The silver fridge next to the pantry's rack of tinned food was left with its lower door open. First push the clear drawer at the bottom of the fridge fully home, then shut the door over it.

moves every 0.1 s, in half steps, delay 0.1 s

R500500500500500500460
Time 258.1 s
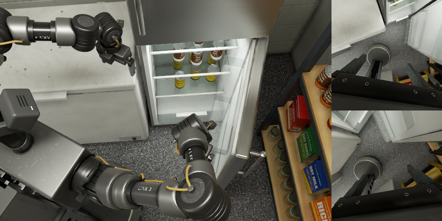C566 R515785331500600500588500452110e514685276 L447746402500600500588500453110e377668383

R500506492500500503460 L499500499
R505516479501500507460 L497498497499500499500
R509530462504498513460 L495498494496500498500
R511544447508498517460 L492496491494500497500
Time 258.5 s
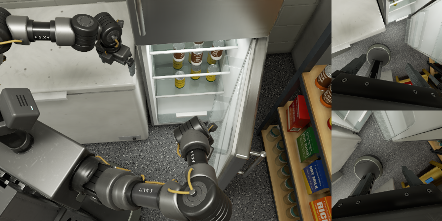C566 R516787329497600501588503452074e515687274 L447746402501600499588499453110e377668383

R508556444512496522460 L491496490493500495500
R507564451514496525460 L488494490493502495500
R500572467517494525462 L486494491493502495500
R492580488523494522500 L486496494494502497500
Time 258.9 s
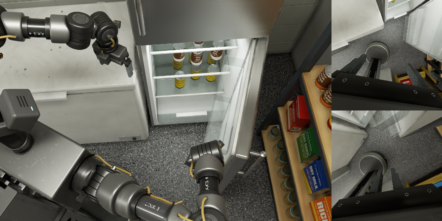C566 R518798319482598508587520456016e519702258 L445745400503600495588495452110e373667386

R481590512529492520500 L487496495494500497500
R470598533533494519500 L486494494493500498500
R458600549536494516500 L486494494493502498500
R447594564536496513500 L489496494494502497500
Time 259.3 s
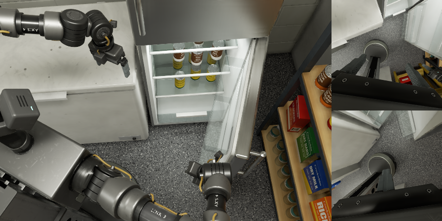C566 R514816322468591526585540466000e522719251 L443744398505599491587491452110e369666389

R440584574535496509500 L492496497496502498500
R435576580536498507500 L493496495
R434570587538498506500 L495496494497502500500
R439562593538500503500 L496496493
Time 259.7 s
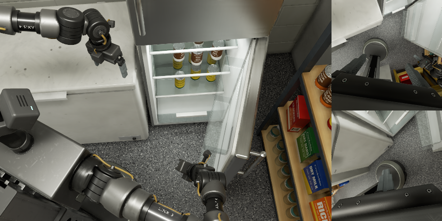C566 R502832336461580545583552479000e527736253 L441743398506599489587489451110e367665391

R446554604540502502500 L496496493497502500500
R455546611542504502500 L496498493
R465538619542506502500 L497498494497502500500
R473530625544508501500 L497498494
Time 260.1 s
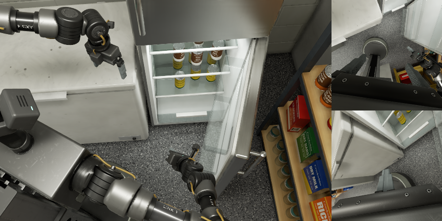C566 R492842356460565565582557493000e530758258 L441743396506599487586489451110e366665391

R483518629544508501500 L497496494499502501500
R491510630544510501500 L497498494499502501500
R498500632544512501500 L499498493
R505494628543514499500 L499498493497502500500
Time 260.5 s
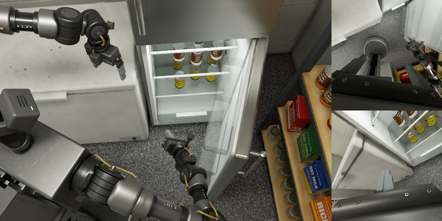C566 R489846380463544582581558505000e526782267 L440742395505599486586488449110e365665391

R513486624541514501500 L499496493
R518478621542514502500 L499498493499502501500
R522472613540516502500 L499498493499502501500
R521472597535516500500 L499498493
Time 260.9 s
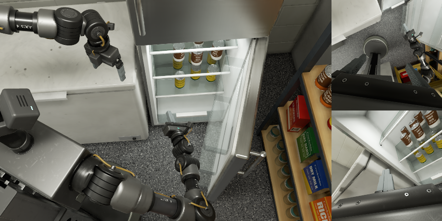C566 R490844403471519594582556514000e518801279 L440742393505599485585488449110e365665392

R518474576530514500500
R513478553521510500500 L499498496
R507486531514508501500
R505492514 L500500497500502500500
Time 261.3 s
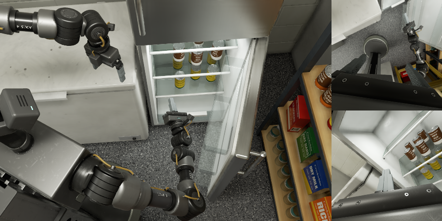C566 R493839417478503598583553517000e511811290 L440741393504599484585488448110e365665391

L499500499
hold
hold
hold
hold
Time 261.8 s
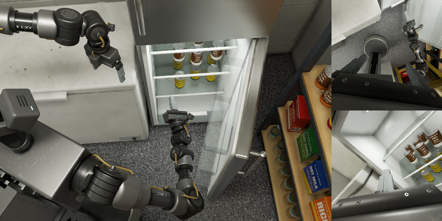C566 R494839418479501598583553517000e510813291 L440741392504599484584488448110e365665391

R500502500 L500502500
R500510500e504504502 L500508500e500510503
R497518500e504514502 L500518500e500520503
R499528501e503528500 L500530500e499532501
R500536500e501538499 L500538500e500538500
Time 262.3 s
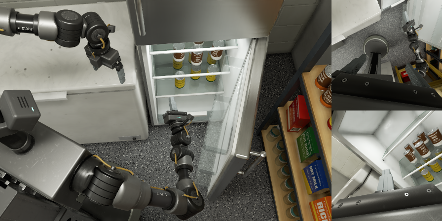C566 R493841418479501598583553517000e510814291 L440744392504599484584488448110e365666392

R500548500e500546500 L500548500e500546500
R500554500e499550501 L500554500e501550501
R500558500e496554501 L499560501e501552504
R500556500e496552501 L499556501e501550504
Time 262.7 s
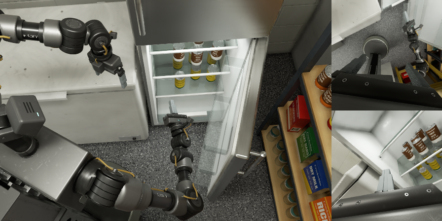C566 R493851418479501598583553517000e510822291 L440753392504599484584488448110e366674392

R500550500e500548500 L499548501e500546500
R500548500e500548500 L500546500e500546500
R500544500e501546499 L500544500e499546499
R499546499e500548500 L500548500e500548500
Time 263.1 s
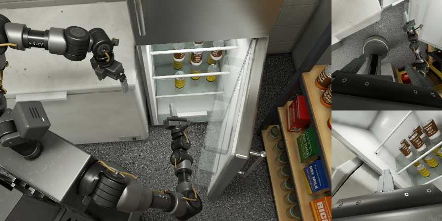C566 R493862418479501598583553517000e509834292 L440764392504599484584488448110e366686392

R500544500e501546499 L500546500e499546499
R500548500e500548500 L499548499e500548500
R500546500e500546500 L499544499e500546500
R500544500e500546500 L500544500e500546500
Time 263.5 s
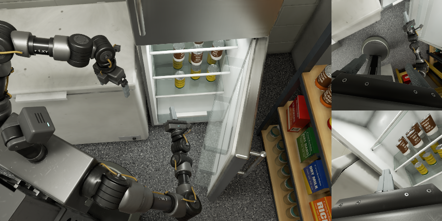C566 R494869418479501598583553517000e510841291 L440772392504599484584488448110e366693392

R500546500e500546500 L500546500e500546500
R500546500e500546500 L500548500e500548500
R500550500e500548500 L500550500e500548500
R499546501e500548500 L500546500e500548500
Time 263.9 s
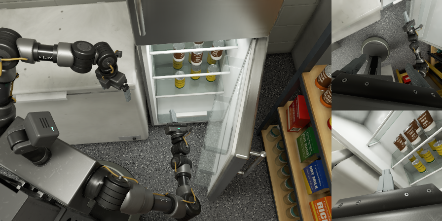C566 R494878418479501598583553517000e509850291 L440781392504599484584488448110e366702392

R500548500e500548500 L499546501e500548500
R500546500e500548500 L500546500e499548501
R500548500e500548500 L500548500e500548500
R500546500e500546500 L500546500e499546499
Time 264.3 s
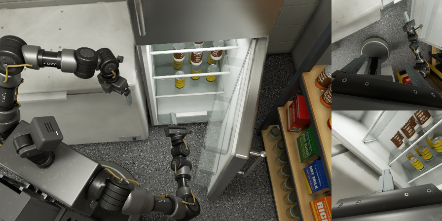C566 R494887418479501598583553517000e509859292 L440790392504599484584488448110e366711392

R499544499e501546499 L500544500e499546499
R500546500e500546500 L497546500e499546501
R500546500e500546500 L499548499e499546501
R499546501e500546500 L500546500e500546500
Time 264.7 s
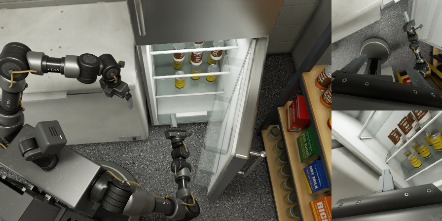C566 R494896418479501598583553517000e510868291 L440799392504599484584488448110e366720392

R500544500e501546499 L500544500e500546500
R500542500e501546499 L500542500e499546499
R500538500e503544497 L500538500e497544497
R500528500e506536497 L500528500e497538494
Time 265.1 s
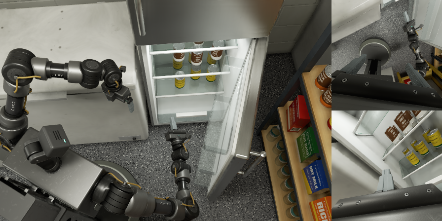C566 R494905418479501598583553517000e510876291 L440807392504599484584488448110e366728392

R500518500e504522499 L500518500e497524497
R500508500e501510499 Le499510499
hold
hold
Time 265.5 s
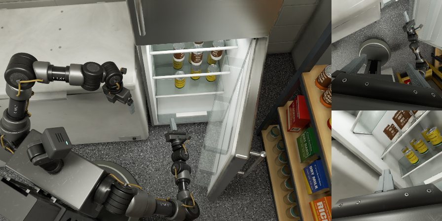C566 R494908418479501598583553517000e510881291 L440810392504599484584488448110e365734391

hold
R500506500 L500506500
R500514500e500512500 L500514500e499514501
R499524499e500524500 L499524501e499524501
R500534500e501534499 L499534501e497536500
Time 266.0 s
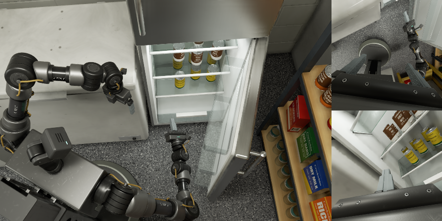C566 R494909418479501598583553517000e510882291 L440811392504599484584488448110e366734392

R500540500e500542500 L500540500e500542500
R500550500e499548501 L500550500e501548501
R500558500e496552501 L500558500e501550504
R500556500e496550501 L500558500e501548504
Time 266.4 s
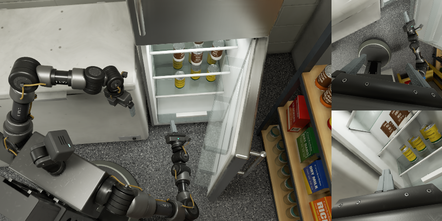C566 R494918418479501598583553517000e510892291 L440820392504599484584488448110e366744392

R500550500e497548500 L500550500e501546501
R500546500e500546500 L500546500e500546500
R500546500e500546500 L499546499e500546500
R499544501e500546500 L500546500e499546499
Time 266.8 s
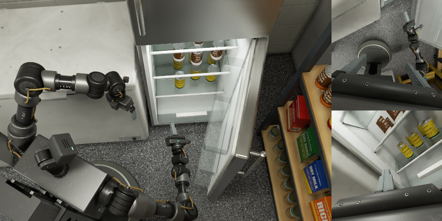C566 R494926418479501598583553517000e509899291 L440829392504599484584488448110e366751392

R499546501e500546500 L500546500e500546500
R499546499e500546500 L500544500e500546500
R500544500e501544499 L500544500e499546501
R500546500e500546500 L500546500e499546501
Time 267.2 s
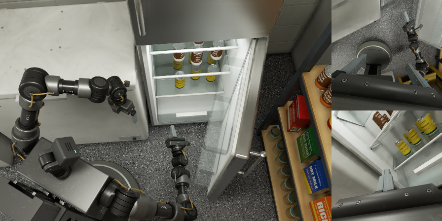C566 R493935418479501598583553517000e509908292 L440838392504599484584488448110e366760392

R500546500e500546500 L499546501e500546500
R500546500e500546500 L500544500e499544499
R500546500e500546500 L499546499e500546500
R500544500e500546500 L499546499e500546500
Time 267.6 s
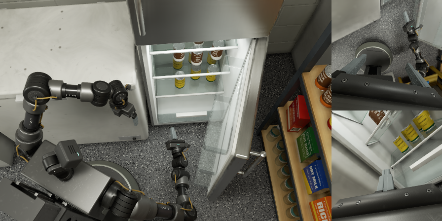C566 R493944418479501598583553517000e509917292 L440847393504599484584488448110e366769392

R500544500e501546499 L500544500e500546500
R500544500e501546499 L500544500e499546499
R500548500e500548500 L500548500e500548500
R500548500e500548500 L500550500e500548500
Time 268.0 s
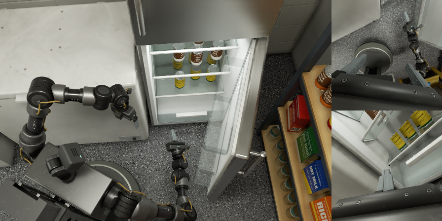C566 R493953418479501598583553517000e510925292 L440855392504599484584488448110e366777392

R500546500e500548500 L499546501e500548500
R500546500e500548500 L500546500e500548500
R500548500e500548500 L500546500e500548500
R500550500e500548500 L500550500e500548500
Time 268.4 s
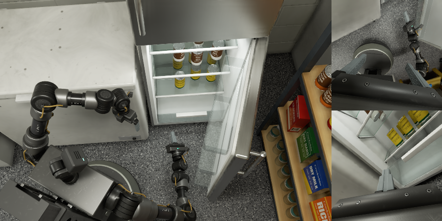C566 R494962418479501598583553517000e510934291 L440864392504599484584488448110e366787392

R500546500e500548500 L500546500e499546499
R500546500e500548500 L500546500e500546500
R499544499e501546499 L500544500e499546499
R499538499e504542499 L500538500e497544497
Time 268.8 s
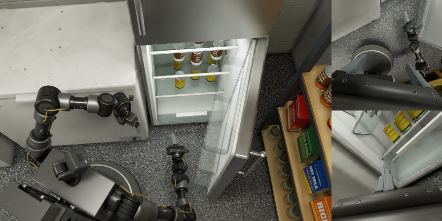C566 R494971418479501598583553517000e510944291 L440873392504599484584488448110e366796392

R500526500e506534497 L500528500e497536497
R500516500e504522499 L500516500e499522499
R500506500e500508500 Le500508500
R500502500e500502500
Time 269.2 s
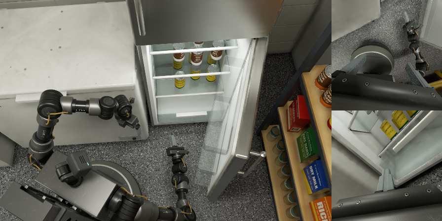C566 R493977418479501598583553517000e510950291 L440879392504599484584488448110e365803391

Re499500501
hold
hold
R511500515501502499500
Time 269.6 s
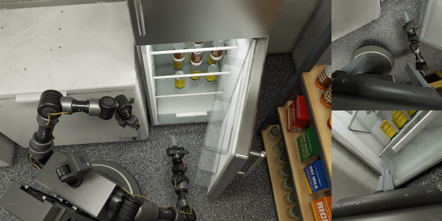C566 R493977418479501598583553517000e510950291 L440879392504599484584488448110e366803392

R525500531504506499500
R543500556506512497500
R555500572507516499500
R558498591507518499500
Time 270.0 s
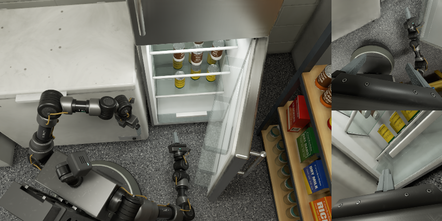C566 R499977425484498599584552514000e509952296 L440879392504599484584488448110e366803392

R555498599507520499500
R537500591506518500500
R522500577501516501500
R508502560500510503500
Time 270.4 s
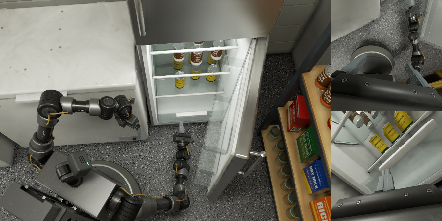C566 R508977442495494600585552507000e503955313 L440879392504599484584488448110e366803392

R503500548499508501500
R497502541499506501500
R495498542497506503500
R496500552498506504500
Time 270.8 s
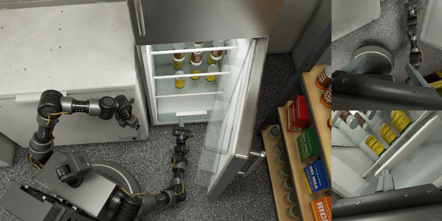C566 R508977451501494600585553502000e498956323 L440879392504599484584488448110e366803392

R496500564497508506500
R495500572495510507500
R494500573493510507500
R495500569494508505500
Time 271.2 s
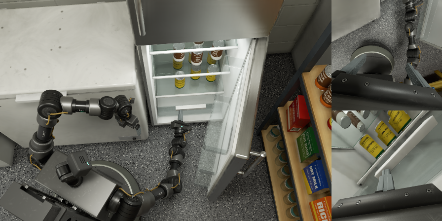C566 R507977463506497600583556497000e492955334 L440879392504599484584488448110e366803392

R496500561494508505500
R498500545494506505500
R498500534496504504500
R500500524497504503500
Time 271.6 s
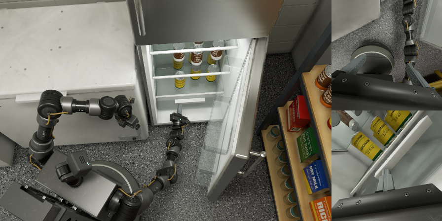C566 R507977475511501599581558490000e485950349 L440879392504599484584488448110e366803392

R499500520497504503500
R501500516
R499500514497502503500
R499500517
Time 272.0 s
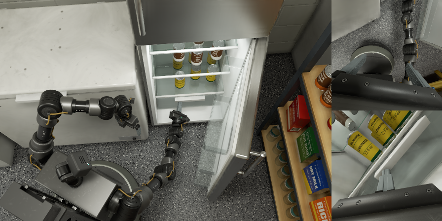C566 R507977477512503599580559488000e484949352 L440879392504599484584488448110e366803392

R499500520497502503500
R500500524
R497500530497502503500
R499500531
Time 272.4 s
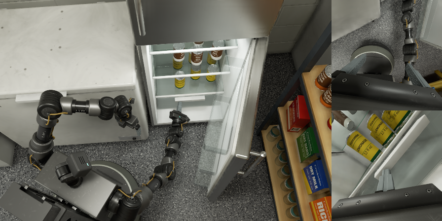C566 R507977477512504599579560488000e484948352 L440879392504599484584488448110e366803392

R499500531499504501500
hold
hold
hold
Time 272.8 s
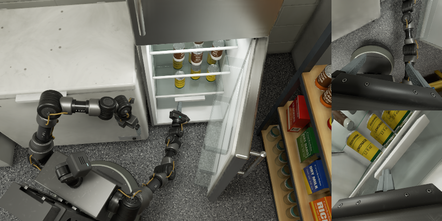C566 R507977477512504599579560488000e484948352 L440879392504599485584488448110e366803392

R501498518501504501500
R504496504506504500500
R510492475511502501500
R517486441517502501500e526532436
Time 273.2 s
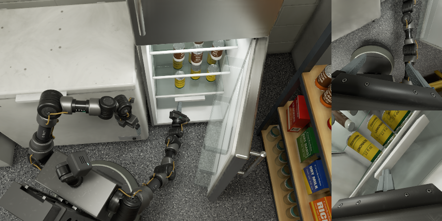C566 R507977477512502599579561489000e483949351 L440880393504599484585488448110e365803392

R524482402521502500500e543548393
R524480378523502501500e543550372
R520476368524500500500e536546364
R518472368524500503500e529534371
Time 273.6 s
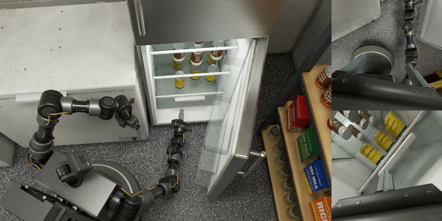C566 R511973459514489599578562496000e490956336 L440879392504599484584488447110e366803391

R513472372523500501500
R509472373521500502500
R507472374520500501500
R507470372520500501500 L499500501
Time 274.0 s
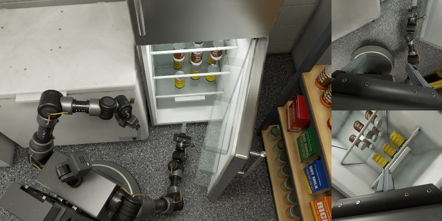C566 R513968435514476596577563504000e494962312 L440879392504599484584488448110e366803392

R507470372517500501500
R507472372517500501500
R509474370515500502500e508486390
R509476370515502502500e505480395
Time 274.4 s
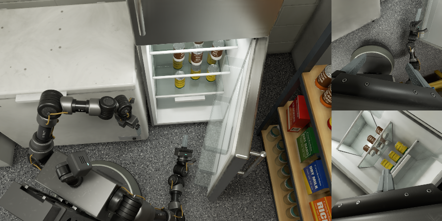C566 R515963411515467593577563510000e496962290 L440879392504599484584488448110e366803392

R510478372515502502500
R512480370513502502500
R515486370513502502500
R517490371511502503500
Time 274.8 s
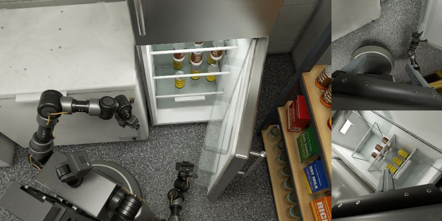C566 R518960387517460590576564514000e496958271 L440879392504599484584488448110e365803392

R520494371510502502500
R523496371508502503500
R526500374507502502500e485464427
R530502375506502503500e483466434
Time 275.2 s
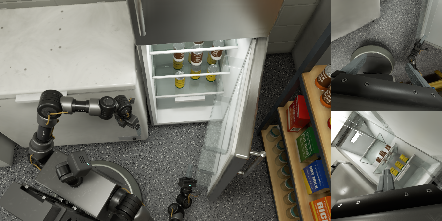C566 R522959363519455587575565517000e494951253 L440879392504599484584488448110e365803392

R536500376504504502500e482466438
R541500376503504503500
R547498379
R554496384500502503500
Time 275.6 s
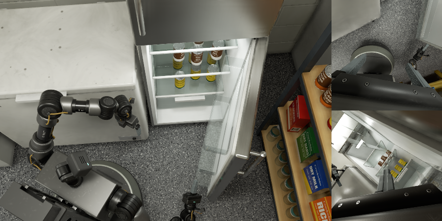C566 R530959337522454586574566516000e490943239 L440879392504599484584488448110e366803392

R565492390498502504500
R577488400497502506500
R592484417495502507500
R604480436495502507500
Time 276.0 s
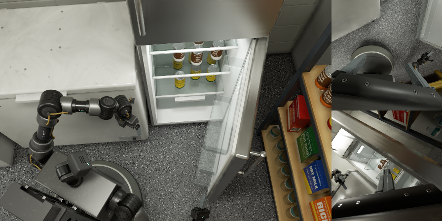C566 R542958320524456587572568514000e488940234 L440879392504599484584488448110e366803392

R612476466494502508500
R618474496495500510500e552494536
R603474530497498508500e561494547
R581478553498496507500
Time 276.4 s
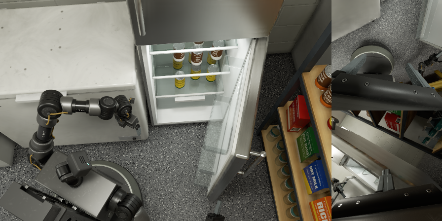C566 R563954314526461588569572512000e493938236 L440879392504599484584488448110e366803392

R551484559500496506500
R527488548498496504500
R511496527
hold
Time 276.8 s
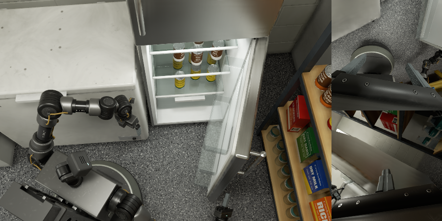C566 R572951324525462589566574513000e501938244 L440879392504599484584488448110e365803392

hold
hold
hold
R495498515501498501500
R492496529501494501500
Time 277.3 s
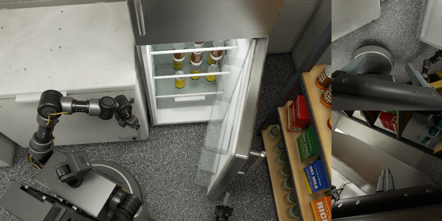C566 R572951325525463589566574513000e502938245 L440879392504599484584488448110e366803392

R487496539501494501500
R483498537500492500500
R477500534503492500500
R469500531503492500500
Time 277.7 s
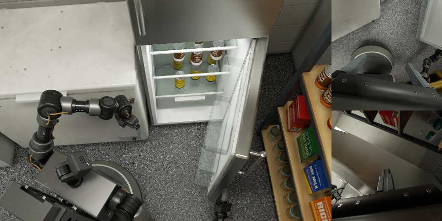C566 R570950332521462590565574516000e503938247 L440879392504599484584488448110e366803392

R456502532504492499500
R440502535504488499500
R423502543507486499500
R407502549507484499500e494506500
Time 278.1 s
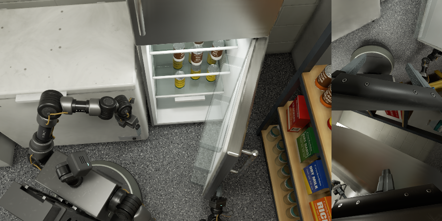C566 R561951338515459590564573523000e503939247 L440879392504599484584488448110e366803392

R394502556510482499500e494510505
R392502560510482499500
R391502564511482501500
R396500567508484500500
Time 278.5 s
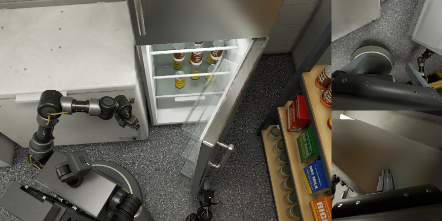C566 R541951349505453588561571534000e501941248 L440879392504599484584488448110e366803392

R398500572507486502500
R403500575506488500500
R407502579506488500500e501528543
R410500582504488502500e503528548
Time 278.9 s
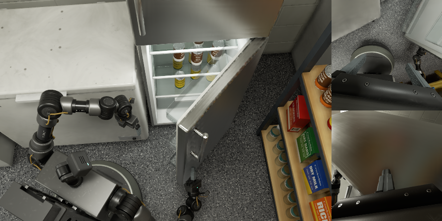C566 R522951362498449586557570543000e500946252 L440879392504599484584488448110e366803392

R415500588501490501500
R418500591501490501500
R423500594500492500500
R426500597499492501500
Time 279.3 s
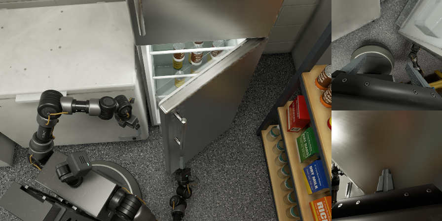C566 R506951379493447584553570548000e499952262 L440879392504599484584488448110e366803391

R433500599496494501500
R437500603494494500500
R442502609494494500500
R448502609494494500500e493522593
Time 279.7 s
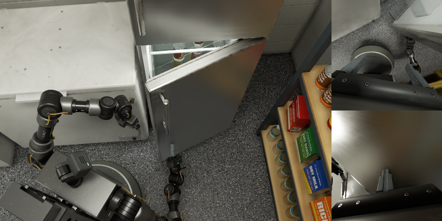C566 R493951398490448585551571549000e497959276 L440879392504599484584488448110e366803391

R454502610492496500500
R460500604492498500500
R467500595492498500500
R475500585493498501500
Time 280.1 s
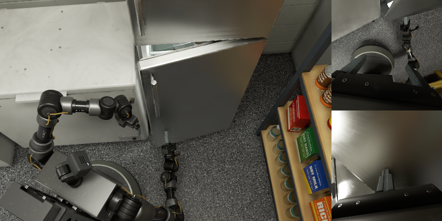C566 R484951419488452587550573547000e495963294 L440879392504599484584488448110e366803391

R482500573493500501500
R486500562494500500500
R491500549494500500500
R495500539
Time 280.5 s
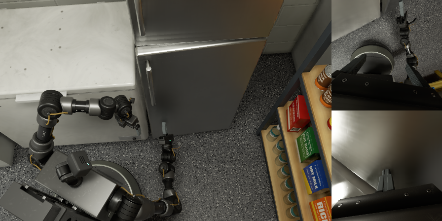C566 R480951434487455589549575545000e491964309 L440879392504599484584488448110e366803391

R497500530497500500500
R496500522497500500500
R496498517
R498498515497500500500
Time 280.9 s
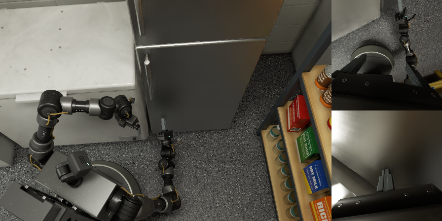C566 R480951438487457589549575544000e491964313 L440879392504599484584488448110e366803391

R498500515
R498500518
R496500522
R496500528497502500500
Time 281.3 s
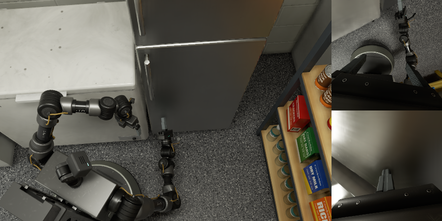C566 R480951439487457589549575544000e490964313 L440879392504599484584488447110e366803391

R494500529
hold
R494500529497500500500
hold
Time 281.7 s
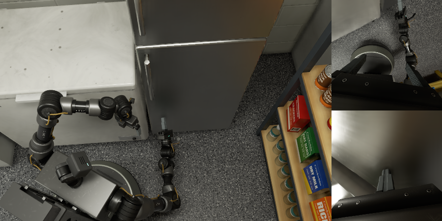C566 R480951439487457589549575543000e490964313 L440879392504599485584488448110e366803392

hold
R497504514
R497508494497502500540
R500514467497500500540e511500468
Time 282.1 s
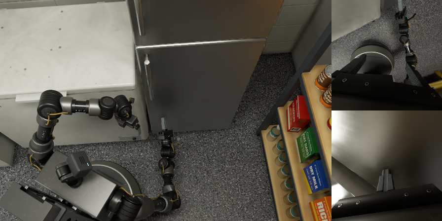C566 R480951439487457589549575543000e490964313 L440879393504599484585488448110e365803392

R504518439497500500540e517500441 L501500499
R512514421499500499540e521498425
R509516421500502500540e513498426
R509512438500502500540e510496442
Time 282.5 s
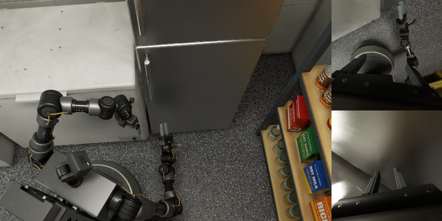C566 R480954428487459590549576542045e493964305 L440879392504599484584488448110e365803392

R505508455500500500540
R501504477500498500540
R500502492503500500529 L499500501
R499500501501500501500
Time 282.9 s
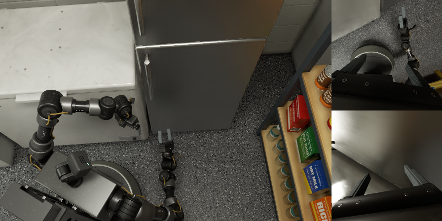C566 R481956420487459590550576542102e495963296 L440879392504599484584488447110e366803392

R498500504500500500500
hold
hold
R500500500
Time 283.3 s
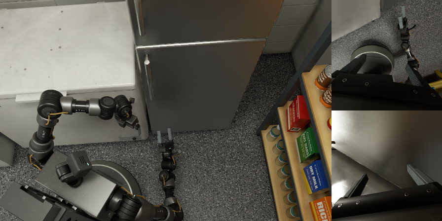C566 R481956421487459590550576542110e494963296 L440879392504599484584488448110e366803392

hold
hold
hold
hold
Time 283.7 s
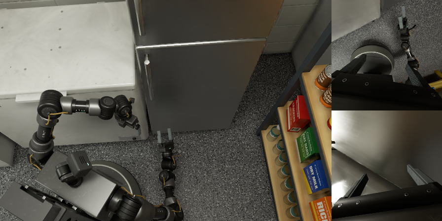C566 R481956421487459590550576542110e494963296 L440879392504599484584488448110e365803392

hold
hold
hold
hold
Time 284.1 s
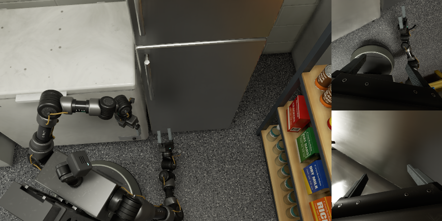C566 R481956421487459590550576542110e494963296 L440879392504599484584488448110e365803392

done
